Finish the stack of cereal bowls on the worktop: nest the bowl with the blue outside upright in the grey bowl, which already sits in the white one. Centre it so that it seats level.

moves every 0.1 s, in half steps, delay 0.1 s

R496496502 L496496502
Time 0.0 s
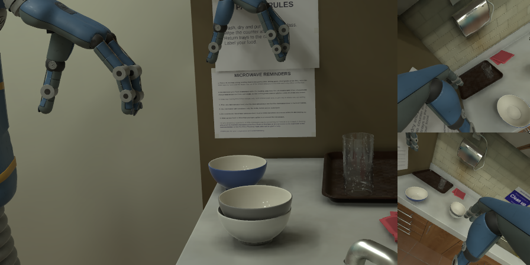C513 R442553576500600500598500481154t526483696i537667699m507668700r478668694e337405591 L529547694500600500402500519154t526517696i537333698m507332700r478331694e405426730

L496498502
Li501500500m501500500r500517502
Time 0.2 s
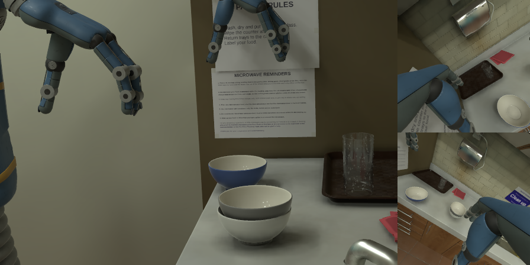C513 R441553576500600500598500481154t526483696i537667699m507668700r478668694e336405591 L529547694500600500402500519154t526517696i537333698m507332700r478331694e405426730

Li503500500m502500500r500566490
R499498503 Li504500500m503500500r502592454
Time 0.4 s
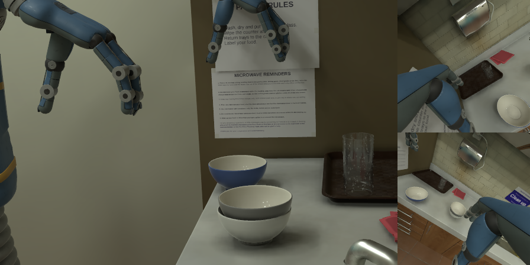C513 R441553576500600500598500481154t526483696i537667699m507668700r478668694e336405591 L529547694500600500402500519154t526517696i538333699m508332700r478361695e405426730

Lm503500500r504575417
Lr504533429
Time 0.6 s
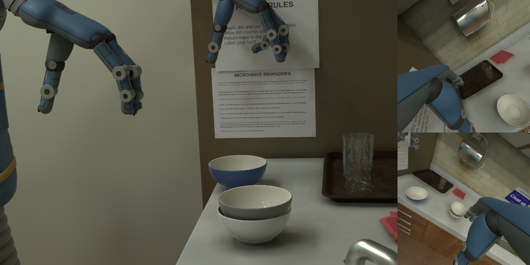C513 R442553576500600500598500481154t526483696i537667699m507668700r478668694e337405591 L529547694500600500402500519154t526517696i541333699m510332700r480430643e405426730

hold
Lr500500490
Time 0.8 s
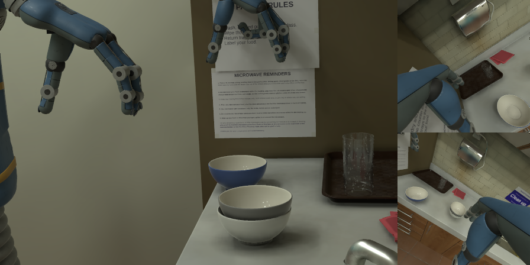C513 R442553576500600500598500481154t526483696i537667699m507668700r478668694e337405591 L529547694500600500402500519154t526518696i541333699m511332700r482436609e405426730

Lt500499500i501502501m500501500
L492502493t500491502i501513501m500509500
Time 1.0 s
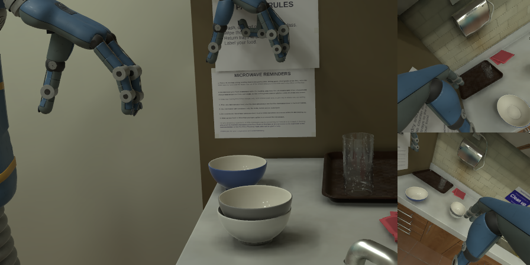C513 R442553576500600500598500481154t526483696i537667699m507668700r478668694e337405591 L529547694500600500402500519154t526517696i542335699m511333700r482436607e405426730

L483510477499500498500t500485502i500515501m500512500
L469524457498504496500t500487501i500511499m500512500
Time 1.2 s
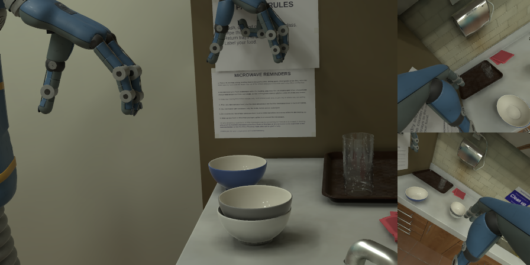C513 R442553576500600500598500481154t526483696i537667699m507668700r478668694e337405591 L528548692500600500402500519141t526510698i542346700m511341700r481436607e405426729

L457536441498506492500i500510499m500512500
L445548433496510486500t500497500i500512500m500512500
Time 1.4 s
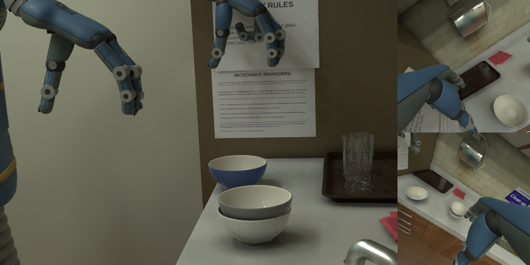C513 R442553576500600500598500481154t526483696i537667699m507668700r478668694e337405591 L525551687502600499402502520126t526502700i542352699m511348699r481436607e403426725

L437560430494514483500i500514500m500512500
L429572438493518479500t500496498i500513500m500512500
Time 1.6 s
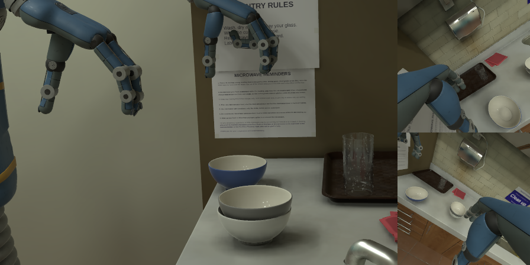C513 R442553576500600500598500481154t526483696i537667699m507668700r478668694e337405591 L520556681508600498403508524117t527501698i542361700m511356699r481436606e401425721

L429582447492522477500t500490499i500513500m500512500
L430592460489524476500t500488500i500513500m500512500
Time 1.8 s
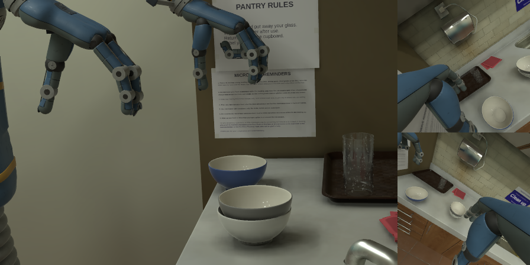C513 R441553576500600500598500481154t526483696i537667699m507668700r478668694e337405591 L514563675515599495406516530103t527496698i542369699m511364700r481436606e400426718

L432600468489524476500t500488500i500512500m500512500
L439606478490522478500t500487500i500512500m500512500
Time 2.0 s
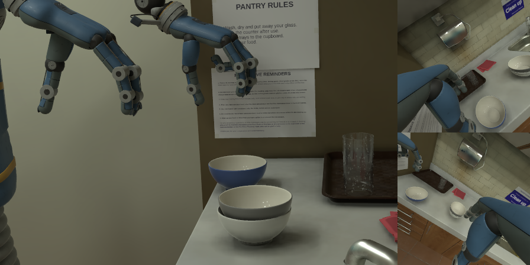C513 R441553576500600500598500481154t526483696i537667699m507668700r478668694e337405591 L509572671523597490410525536088t527488698i542378699m511372700r481436606e403429717

L444612484492520482500t500488500i500511500m500512500
L455608488493516485500t500488500i500511500m500512500
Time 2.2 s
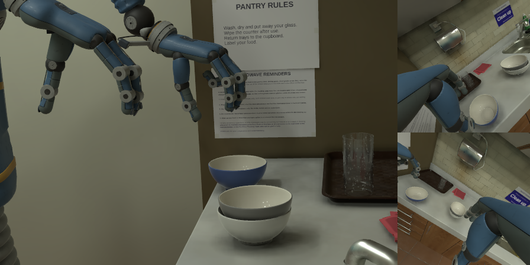C513 R442553576500600500598500481154t526483696i537667699m507668700r478668694e337405591 L504581669530595486415533541071t527480698i542385699m511380700r481436606e409434714

L464596490494512492500t500489500i500504500m500512500
L477576493496506495500t500489500i500504500m500505500
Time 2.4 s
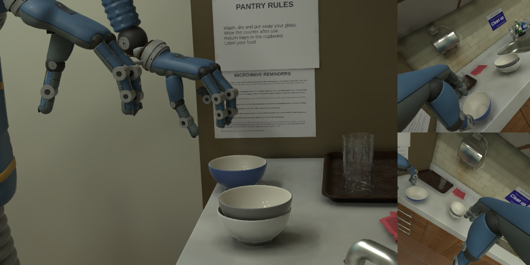C513 R442553576500600500598500481154t526483696i537667699m507668700r478668694e337405591 L501591668533593483418537544058t527473698i542391699m511388700r481436606e415442713

L485556496t500489500i500504500m500505500
L491534500t500489500m500504500
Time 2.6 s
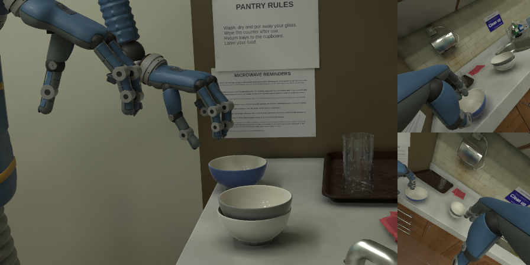C513 R442553576500600500598500481154t526483696i537667699m507668700r478668694e337405591 L499596667534592482419538544049t527466698i542393700m511391700r481436606e418446711

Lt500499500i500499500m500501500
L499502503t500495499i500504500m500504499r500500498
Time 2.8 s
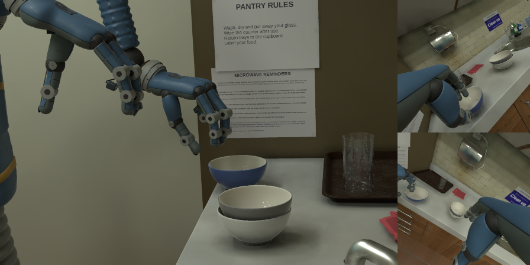C513 R442553576500600500598500481154t526483696i537667699m507668700r478668694e337405591 L499599667533592482419538544042t527462698i542394699m511393700r481436606e420448711

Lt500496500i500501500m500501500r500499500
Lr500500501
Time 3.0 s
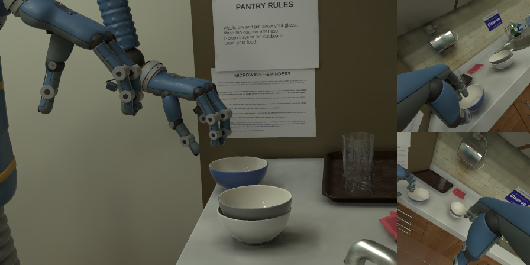C513 R441553576500600500598500481154t526483696i537667699m507668700r478668694e337405591 L499599667533593482419538544038t527459698i542396700m511395699r481435605e420448711

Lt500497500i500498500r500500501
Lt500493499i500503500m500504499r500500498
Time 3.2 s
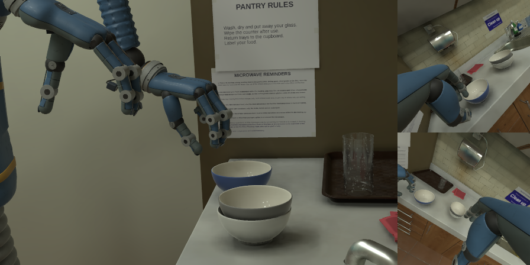C513 R442553576500600500598500481154t526483696i537667699m507668700r478668694e337405591 L499599667533593482419537544037t527458698i542395700m511394699r482435607e420448711

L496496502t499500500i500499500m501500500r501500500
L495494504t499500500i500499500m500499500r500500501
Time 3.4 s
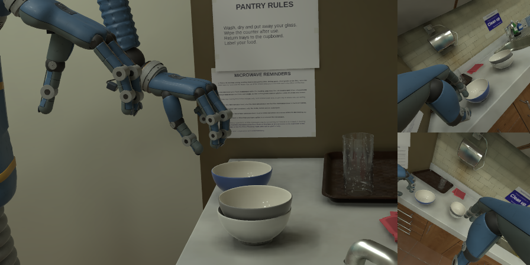C513 R442553576500600500598500481154t526483696i537667699m507668700r478668694e337405591 L499599667533593482419537544032t527454697i542396700m511396699r482435605e420448711

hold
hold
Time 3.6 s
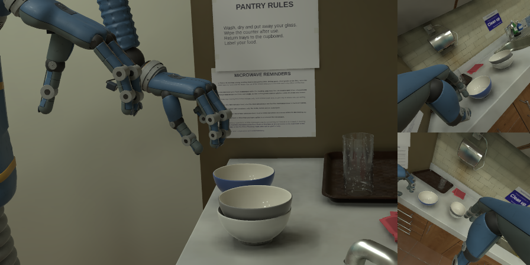C513 R442553576500600500598500481154t526483696i537667699m507668700r478668694e337405591 L499598667533593482419538544035t526456698i542395700m511395699r482435607e419448711

hold
L501496484500502500500e510510507
L505496463e513514509
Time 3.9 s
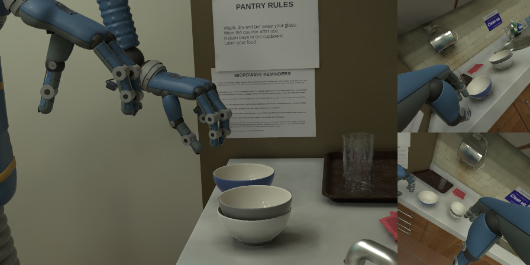C513 R442553576500600500598500481154t526483696i537667699m507668700r478668694e337405591 L499598667533593482419537544035t526456698i542394700m511394699r482435607e420448712

L508496441500504500500e513518499
L510496431500506500500e509520487
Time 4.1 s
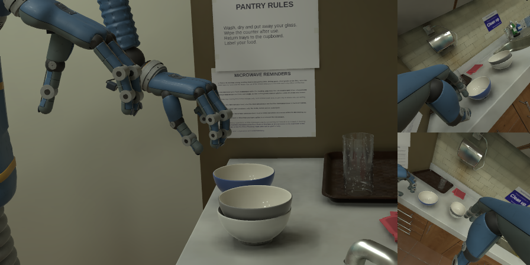C513 R442553576500600500598500481154t526483696i537667699m507668700r478668694e337405591 L500598663533593482419537545035t526456698i542394700m511394699r482435607e420448712

L510500427500510500500e520526500
L510506427499512498500e528536507
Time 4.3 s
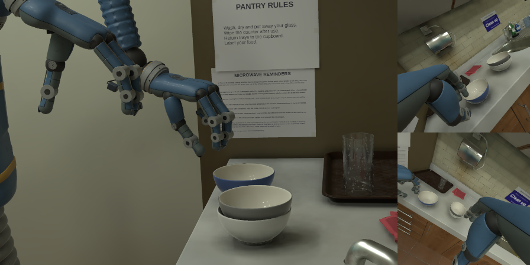C513 R442553576500600500598500481154t526483696i537667699m507668700r478668694e337405591 L501599655531593481420536548035t526456698i542394700m511394699r482435607e421450710

L512526446497510499500e540552510
L512546468497510499500
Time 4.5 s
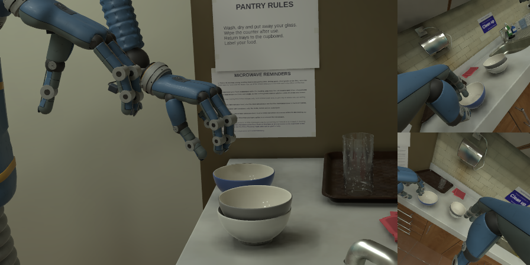C513 R442553576500600500598500481154t526483696i537667699m507668700r478668694e337405591 L502600650531593481421537550035t526456698i542394700m511394699r482435607e423452711

L509556487
L506554495497506497500
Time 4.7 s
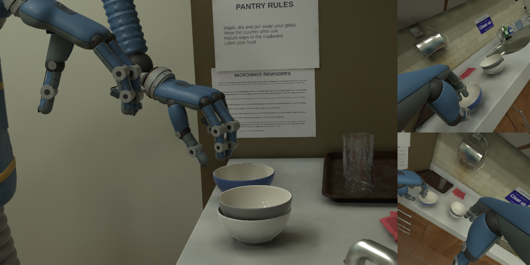C513 R442553576500600500598500481154t526483696i537667699m507668700r478668694e337405591 L503604647530593480423536552035t526456698i542394700m511394699r482435607e426457711

L504542498
L502530499
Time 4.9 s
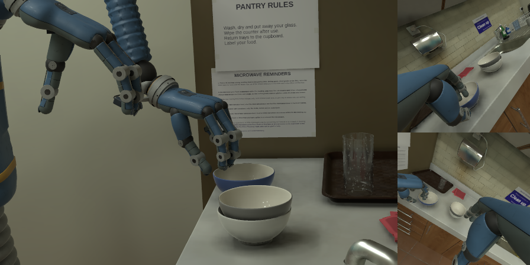C513 R442553576500600500598500481154t526483696i537667699m507668700r478668694e337405591 L504610646530593479424537553035t526456698i542394700m511394699r482435607e429462711

L501516502
L499506503500500500500
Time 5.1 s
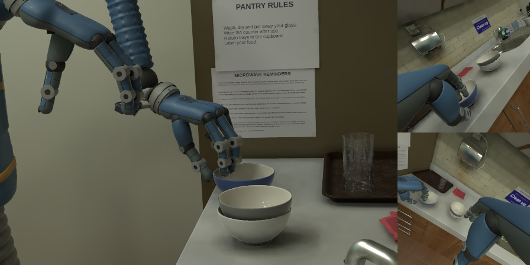C513 R442553576500600500598500481154t526483696i537667699m507668700r478668694e337405591 L504612646531593478424538553035t526456698i542394700m511394699r482435607e430464711

hold
hold
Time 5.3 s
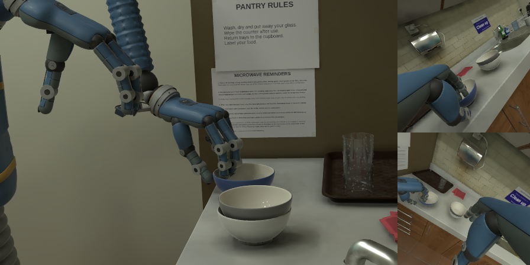C513 R441553576500600500598500481154t526483696i537667699m507668700r478668694e337405591 L504613646531593478424538553035t526456698i542394700m511394699r482435607e430464711

hold
Lt500496500i500505500m500505500
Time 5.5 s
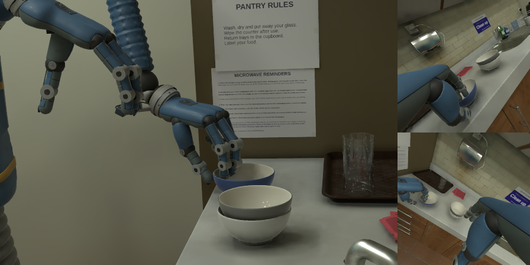C513 R441553576500600500598500481154t526483696i537667699m507668700r478668694e337405591 L504613646531593478424537553035t526456698i542394700m511394699r482435607e430464711

hold
Li500505500m500505500
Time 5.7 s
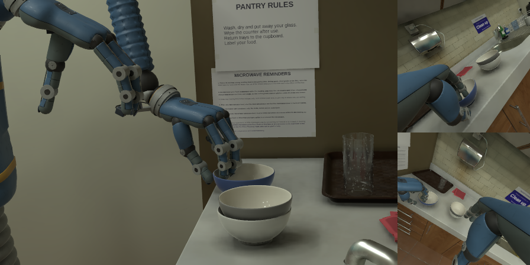C513 R442553576500600500598500481154t526483696i537667699m507668700r478668694e337405591 L504613646531593478424537553028t526453698i542398700m511398699r482435607e430464711

Lt500497500i500505500m500505500
Li500505500m500505500
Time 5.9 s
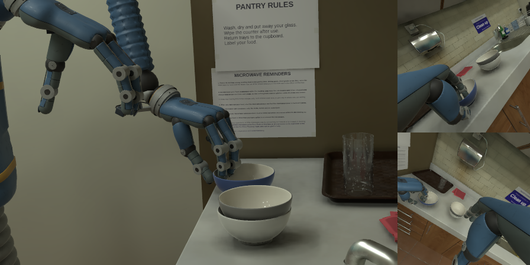C513 R442553576500600500598500481154t526483696i537667699m507668700r478668694e337405591 L504613646531593478424537553025t526451698i542401700m511401699r482435607e430464711

Lt500497500i500505500m500505500
Lt500497500i500505500m500505500
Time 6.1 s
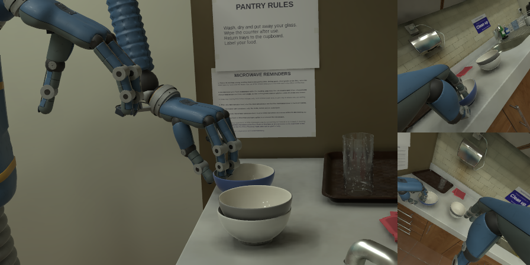C513 R442553576500600500598500481154t526483696i537667699m507668700r478668694e337405591 L504613646531593478424537553020t527450698i542404700m511404699r482435607e430464711

Lt500497500i500501500m500505500
Lt500497501i500499500m500505500
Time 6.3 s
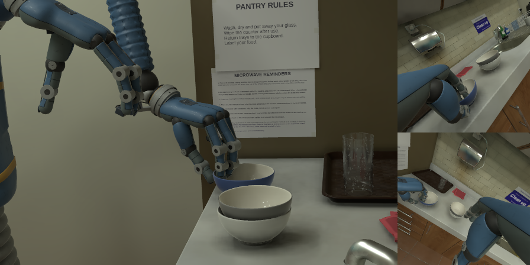C513 R442553576500600500598500481154t526483696i537667699m507668700r478668694e337405591 L504613646531593478424538553016t527448698i542405700m511407700r482435607e430464711

Lt500497501m500499500
Lt500496500
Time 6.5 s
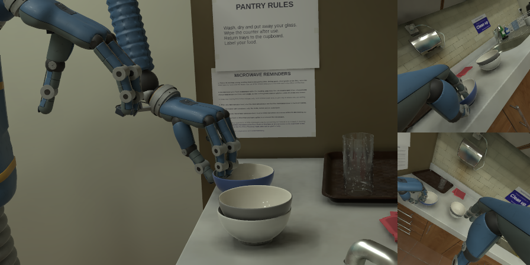C513 R442553576500600500598500481154t526483696i537667699m507668700r478668694e337405591 L504613646531593478424538553014t527446698i542404700m511408700r482435607e430464711

Lt500494500
Lt500494500
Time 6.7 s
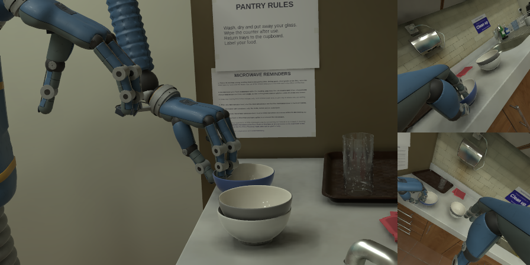C513 R441553576500600500598500481154t526483696i537667699m507668700r478668694e337405591 L504613646531593478424537553012t527443698i542404700m511406700r482435607e430464711

Lt500495500
Lt499494500
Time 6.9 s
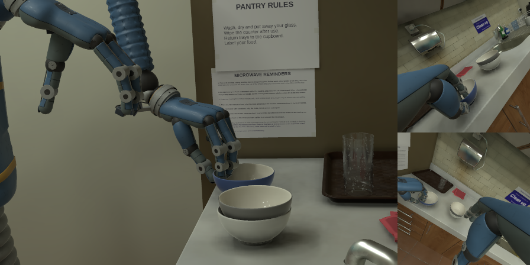C513 R442553576500600500598500481154t526483696i537667699m507668700r478668694e337405591 L504613646531593478424537553009t527440698i542404700m511405700r482435607e430464711

Lt500499499i500502499m500501499
Lt501491496i499507498m500506497r500500497
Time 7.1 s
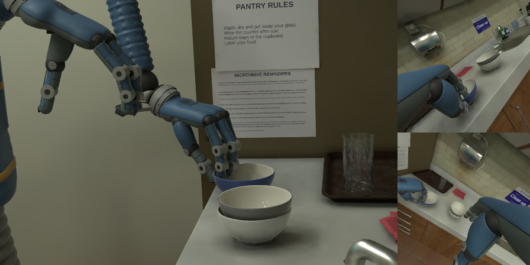C513 R442553576500600500598500481154t526483696i537667699m507668700r478668694e337405591 L504613646531593478424537553008t527438699i542403700m511405700r482435607e430464711

Lt502482493i498511497m500511496r500500495
Lt502476491i498513496m499513495r500500495
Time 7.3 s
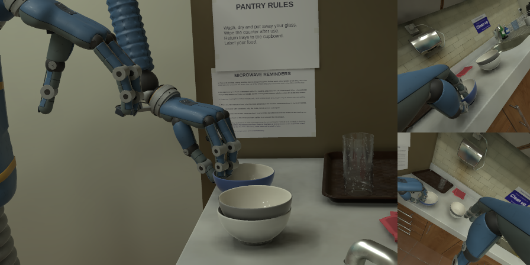C513 R442553576500600500598500481154t526483696i537667699m507668700r478668694e337405591 L504613646531593478424537553005t527437697i542406700m511407699r482435604e430464711

Lr500500495
Lt502480493r500500495
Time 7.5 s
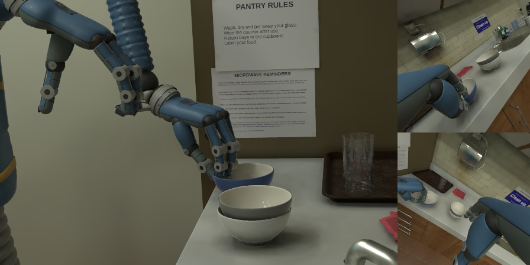C513 R441553576500600500598500481154t526483696i537667699m507668700r478668694e337405591 L504613646530593479424537553000t527433696i542407699m511408699r482435601e430464711

Li498511496m499512494r500499495
L496492502497500495500r500499496
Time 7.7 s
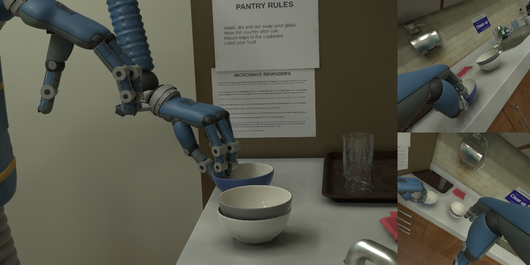C513 R442553576500600500598500481154t526483696i537667699m507668700r478668694e337405591 L504613646530593479424537553000t527433696i542407699m511408699r482435597e430464711

L496484502493500490500r500499496
L495470503491500485500r500499496
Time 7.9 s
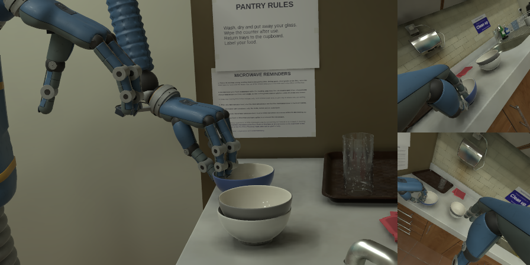C513 R442553576500600500598500481154t526483696i537667699m507668700r478668694e337405591 L504612646532592478425539553000t527433696i541407699m511408699r482434595e430464711

L495450503488500484500
L496430500489500485500r500498497
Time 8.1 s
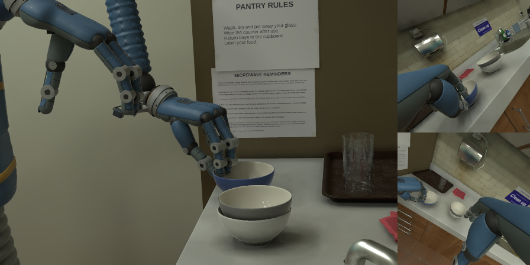C513 R442553576500600500598500481154t526483696i537667699m507668700r478668694e337405591 L504609646537589475427545551000t527433696i541407699m511408699r481433592e430464711

L495412494493500490500
L496414486495500494500
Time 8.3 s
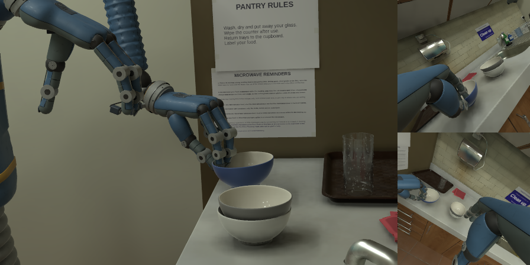C513 R442553576500600500598500481154t526483696i537667699m507668700r478668694e337405591 L504602646540587472428549550000t527433696i541407699m511408699r481432591e428460712

L496426482
L498450486
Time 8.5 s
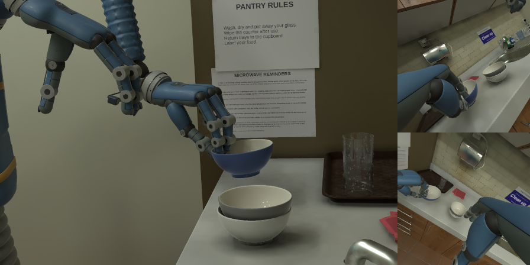C513 R441553576500600500598500481154t526483696i537667699m507668700r478668694e337405591 L504595644541587472429550549000t527433696i541407699m511408699r481432590e425455713

R499496503
L500488500
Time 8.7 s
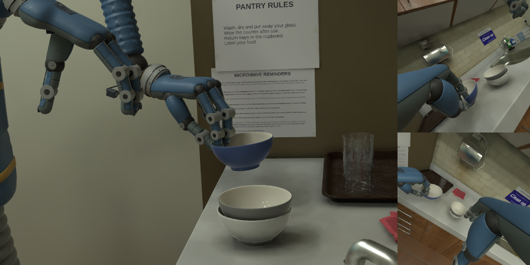C513 R441553576500600500598500481154t526483696i537667699m507668700r478668694e337405591 L504592643541587472429549550000t527433696i541407699m511408699r481432590e424453712

hold
Lt502483494r500499500
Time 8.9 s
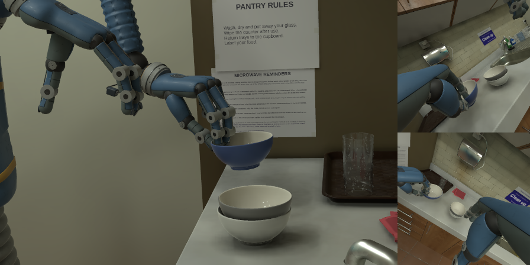C513 R442553576500600500598500481154t526483696i537667699m507668700r478668694e337405591 L504592643541587472429549550000t527433696i541407699m511408699r481432590e424453713

hold
L496486495
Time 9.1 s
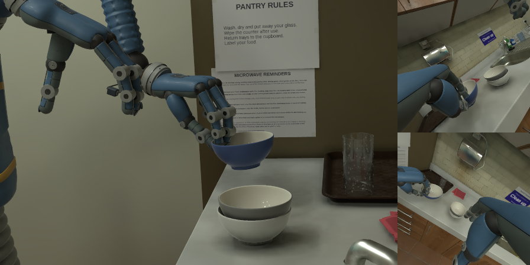C513 R442553576500600500598500481154t526483696i537667699m507668700r478668694e337405591 L504592643541587472429549550000t527433696i541407699m511408699r481431590e424453713

L497472484
L497454466
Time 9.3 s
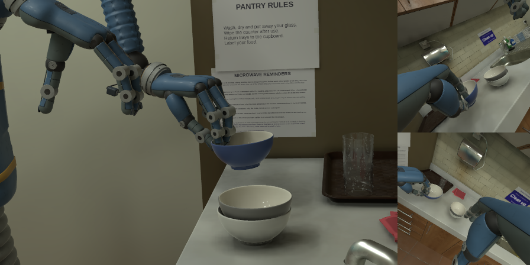C513 R442553576500600500598500481154t526483696i537667699m507668700r478668694e337405591 L504591642541587472429550550000t527433696i541407699m511408699r481431590e423452712

L500442447
L499438428500500500500e480482485
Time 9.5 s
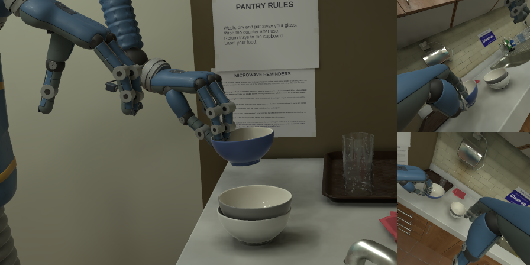C513 R442553576500600500598500481154t526483696i537667699m507668700r478668694e337405591 L504587637540587471429550550000t527433696i541407699m511408699r481431590e420449710

L501442407501500502500e483490482
L499450394502500504500e496506486
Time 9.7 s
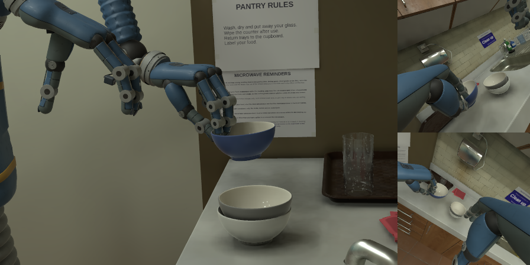C513 R441553576500600500598500481154t526483696i537667699m507668700r478668694e337405591 L504582629539588472428548550000t527433696i541407699m511408699r481431590e418447709

L501460387e505520482
L501470383499500503500e513532476
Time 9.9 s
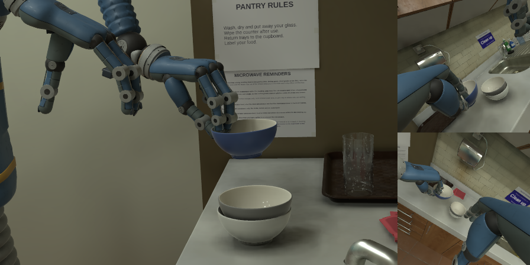C513 R442553576500600500598500481154t526483696i537667699m507668700r478668694e337405591 L504579619538589474427546550000t527433696i541407699m511408699r481431590e417447707

L501478383499500503500e520544471
L500484381499502503500e526556470
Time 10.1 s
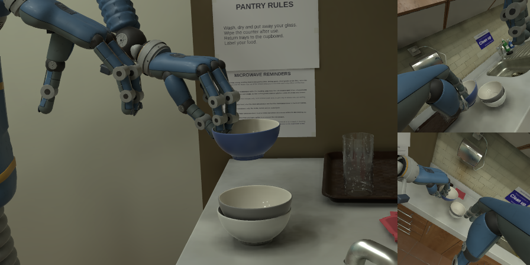C513 R442553576500600500598500481154t526483696i537667699m507668700r478668694e337405592 L505577608536590475426544551000t527433696i541407699m511408699r481431590e417449704

L499490384498502501500e530566470
L500496390496502500500t501484494m499513493e533574471
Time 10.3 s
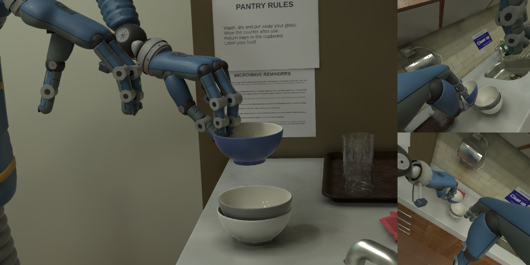C513 R442553576500600500598500481154t526483696i537667699m507668700r478668694e337405592 L505577598534591476425542551000t527433696i541407699m511408699r481431590e418453700

L499502403496500500500e535578475
L500506425e537576485
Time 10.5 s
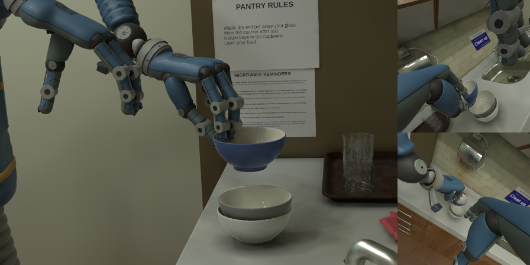C513 R442553576500600500598500481154t526483696i537667699m507668700r478668694e337405592 L504577588533591476425541551000t527433696i541407699m511408699r481431590e419458697

L500512447e541574499
L501510473e538562506
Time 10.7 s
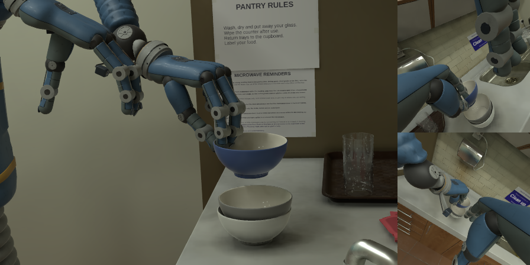C513 R442553576500600500598500481154t526483696i537667699m507668700r478668694e337405592 L504579581533591476424541551000t527433696i541407699m511408699r481431590e421463695

L499506489e531546510
Le521532508
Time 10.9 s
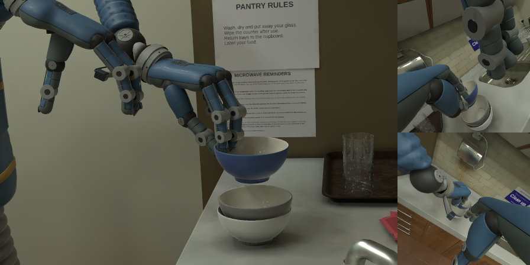C513 R442553576500600500598500481154t526483696i537667699m507668700r478668694e336405592 L505580580533591475424541551000t527433696i541407699m511408699r481431590e423466696

hold
hold
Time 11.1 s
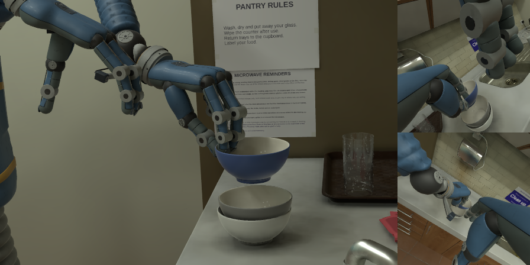C513 R442553576500600500598500481154t526483696i537667699m507668700r478668694e336405592 L505580580534591475425542551000t527433696i541407699m511408699r481431590e424466697

hold
hold
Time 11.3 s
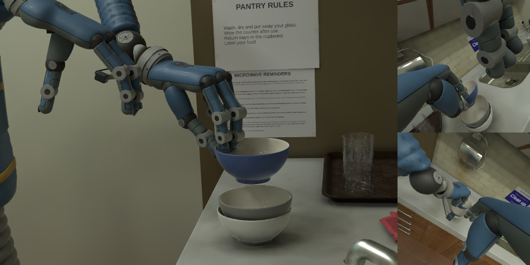C513 R442553576500600500598500481154t526483696i537667699m507668700r478668694e336405592 L505580580533591474425542551000t527433696i541407699m511408699r481431590e424467697

L499514503e519536502
L499536503e532558507
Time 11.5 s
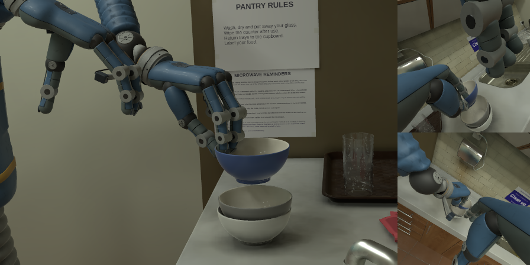C513 R441553576500600500598500481154t526483696i537667699m507668700r478668694e336405592 L505580580534591474425542551000t527433696i541407699m511408699r481431590e425467697

L499556503500500500500e536574507
L501560502e536580507
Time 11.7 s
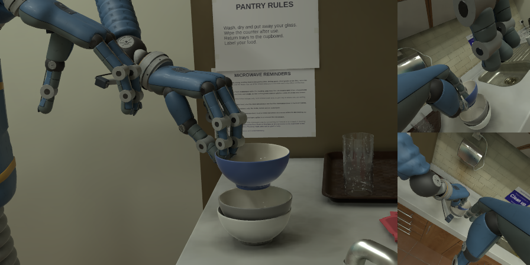C513 R442553576500600500598500481154t526483696i537667699m507668700r478668694e337405592 L505586580533591475425542551000t527433696i541407699m511408699r481431590e427472698

L499556503e536582512
L497550503499502498500e530574508
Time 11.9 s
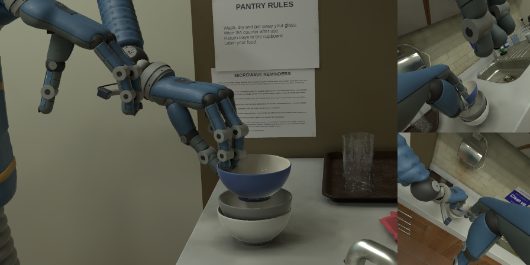C513 R442553576500600500598500481154t526483696i537667699m507668700r478668694e336405592 L505592580533591475424541551000t527433696i541407699m511408699r481431590e430478699

L497540503e521562503
L499530503e514550496
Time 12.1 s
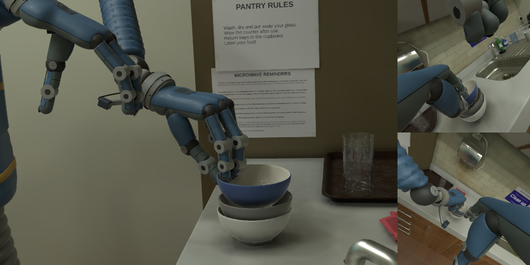C513 R442553576500600500598500481154t526483696i537667699m507668700r478668694e336405592 L505596580533591476425541552000t527433696i541407699m511408699r481431590e432483700

L497518503e510540493
L497510503e505528491
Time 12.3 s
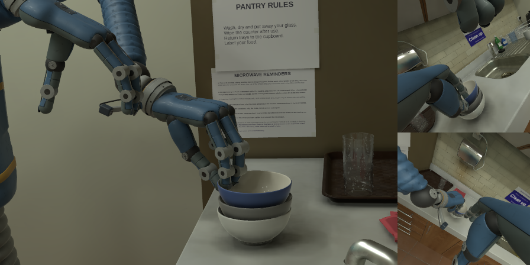C513 R442553576500600500598500481154t526483696i537667699m507668700r478668694e336404592 L505599580533591475425541552000t527433696i541407699m511408699r481431590e433485700

L497502503e504522494
Le501516493
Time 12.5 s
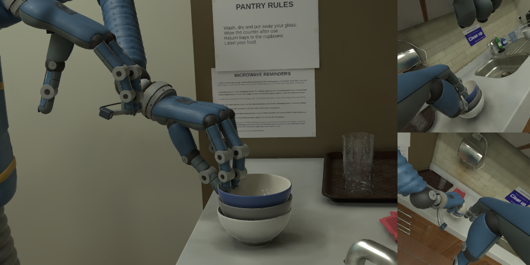C513 R442553576500600500598500481154t526483696i537667699m507668700r478668694e336405592 L505600580533591475425541552000t527433696i541407699m511408699r481431590e433486700

hold
hold
L495494504500500500500t500492498i499506498m499507497
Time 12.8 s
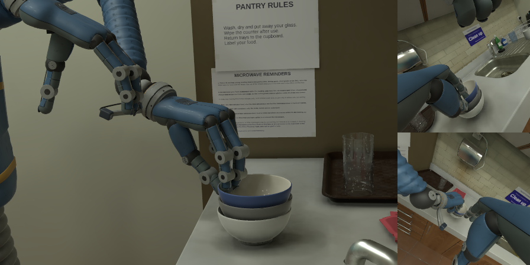C513 R442553576500600500598500481154t526483696i537667699m507668700r478668694e336405592 L505600580533591475425541552000t527433696i541407699m511408699r481431590e433486700

L494492505t500501500i500501500m500501500
L494492505t500501500i500498500m500498500
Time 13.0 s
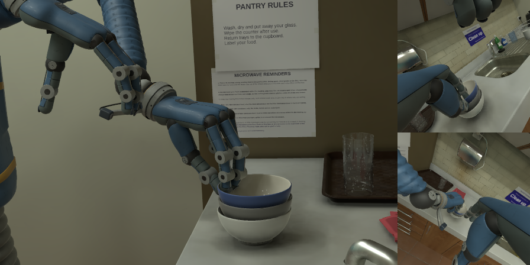C513 R442553576500600500598500481154t526483696i537667699m507668700r478668694e336405592 L505600580533591475425541552001t527434697i541407699m511408700r481431590e433486700

Lt500502500i500497500m500497500
Lt500503500i500496500m500496500
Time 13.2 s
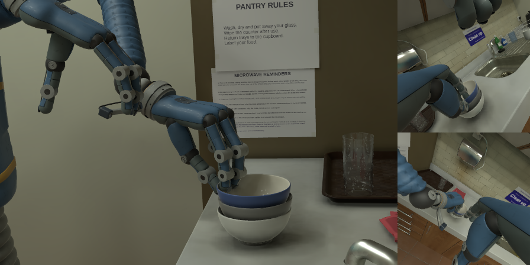C513 R442553576500600500598500481154t526483696i537667699m507668700r478668694e336405592 L505599580533591475425541552004t527435697i541405699m511406700r481431590e433485700

L497496503t500509500i500495500m500496500r500502504
Lt500510501i500498500m500498500r500503509
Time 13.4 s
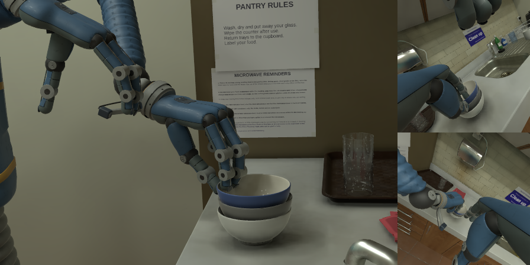C513 R442553576500600500598500481154t526483696i537667699m507668700r478668694e337405592 L505599580533591475425541552010t527439697i541402699m511403700r481432591e433485700

Li500501500r500504510
Lt500504501r500501509
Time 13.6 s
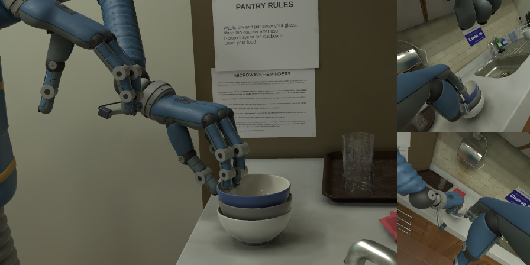C513 R442553576500600500598500481154t526483696i537667699m507668700r478668694e337405592 L504599580533591475425541552017t527445698i541402700m511402700r482434599e433485700

L497494503t500506500i500497500m500496500r500501507
L497478503t500514500i500488500m500488500
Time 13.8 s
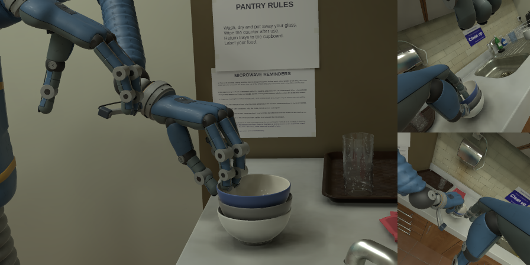C513 R442553576500600500598500481154t526483696i537667699m507668700r478668694e337405592 L504599580533591475425541552020t527447698i541402699m511402700r482435604e433485700

L495456504t500521500i500482500m500481500e494480501
L491428509t500525500i500476500m500476500r500500501e490456507
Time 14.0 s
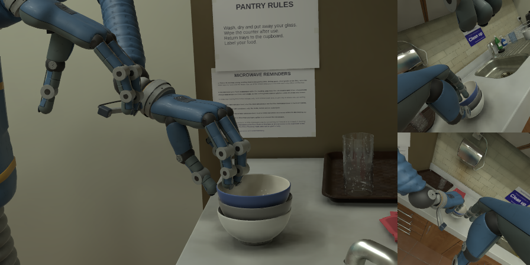C513 R442553576500600500598500481154t526483696i537667699m507668700r478668694e336405592 L504596580533591475425542552043t527459698i541391700m511390700r482435606e433483701

L481410516t500519500i500481500m500482500e483434510
L462396527e480416523
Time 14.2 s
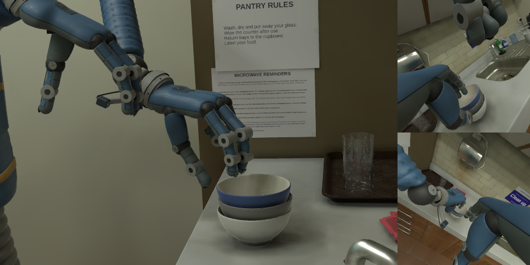C513 R442553576500600501598500481154t526483696i537667699m507668700r478668694e336405591 L503589581533591475425542551073t527474698i541376700m511375700r482435606e432477703

L443396540e476406533
L427412552t500501500e477412541
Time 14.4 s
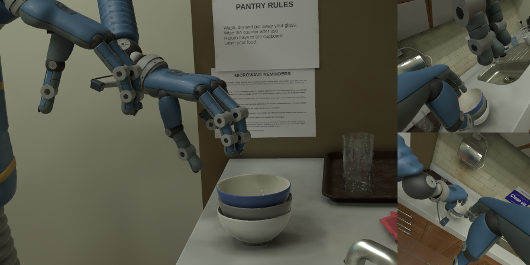C513 R442553576500600501598500481154t526483696i537667699m507668700r478668694e336405591 L499580584534591474425542551080t526478698i541372699m511372700r482435606e430468707

L421436559e477424541
L426460554e482446533
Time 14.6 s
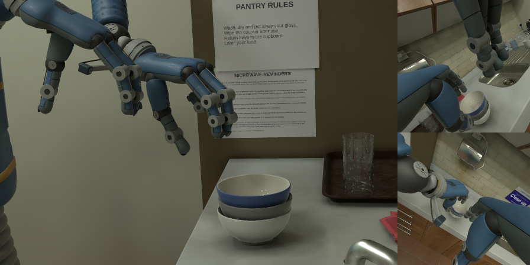C513 R441553576500600501598500481154t526483696i537667699m507668700r478668694e337405591 L492573589534590474425543551080t526478698i541372699m511372700r482435606e428460711

L440478546e487464524
L460490527e493482510
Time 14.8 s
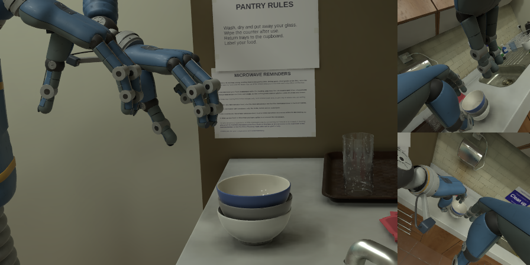C513 R441553576500600501598500481154t526483696i537667699m507668700r478668694e337405591 L486570593534590474426543551080t526478698i541372699m511372700r482435606e427456715

Le497494499
L494500505
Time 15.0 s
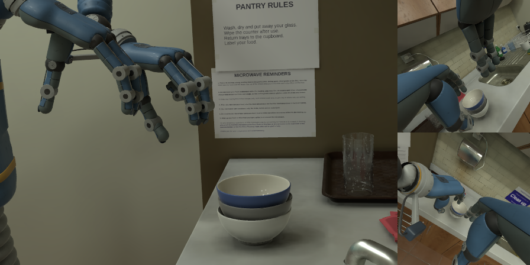C513 R442553576500600500598500481154t526483696i537667699m507668700r478668694e337405591 L484570594534591474425542551080t526478698i541372699m511372700r482435606e426455716

hold
hold
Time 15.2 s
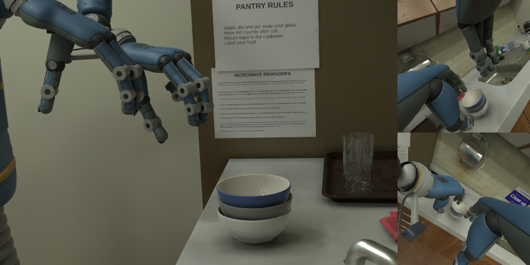C513 R442553576500600500598500481154t526483696i537667699m507668700r478668694e337405591 L484570594533591475425541552080t526478698i541372699m511372700r482435606e426455715

hold
hold
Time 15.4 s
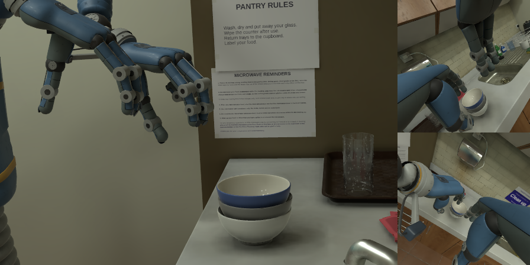C513 R442553576500600500598500481154t526483696i537667699m507668700r478668694e337405591 L484570594533591475425541552080t526478698i541372699m511372700r482435606e426454715

hold
L497498503
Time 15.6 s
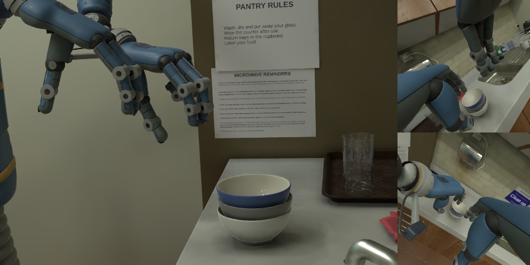C513 R441553576500600500598500481154t526483696i537667699m507668700r478668694e337404591 L484570595533591475425541552080t526478698i541372699m511372700r482435606e426454715

hold
hold
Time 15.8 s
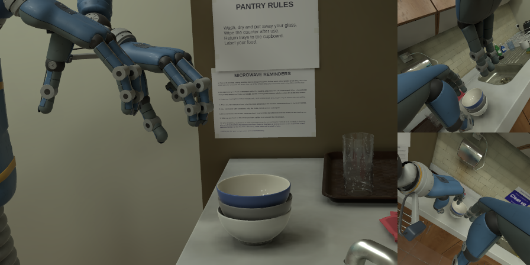C513 R442553576500600500598500481154t526483696i537667699m507668700r478668694e337405591 L484570595533591475425541552080t526478698i541372699m511372700r482435606e426454715

L497496503
hold
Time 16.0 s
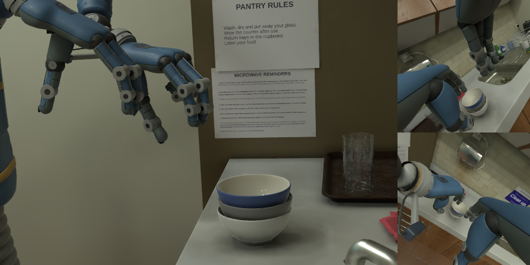C513 R442553576500600500598500481154t526483696i537667699m507668700r478668694e337405591 L484571595533591475425541552080t526478698i541372699m511372700r482435606e426454715

hold
L497496503
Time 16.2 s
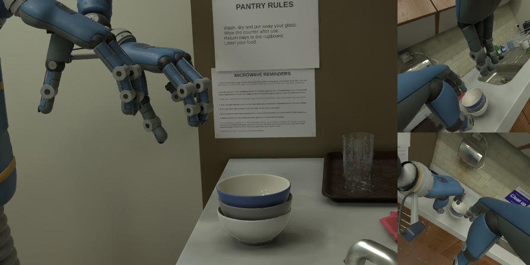C513 R442553576500600500598500481154t526483696i537667699m507668700r478668694e337405591 L484570595533591475425541552080t526478698i541372699m511372700r482435606e426454715

done
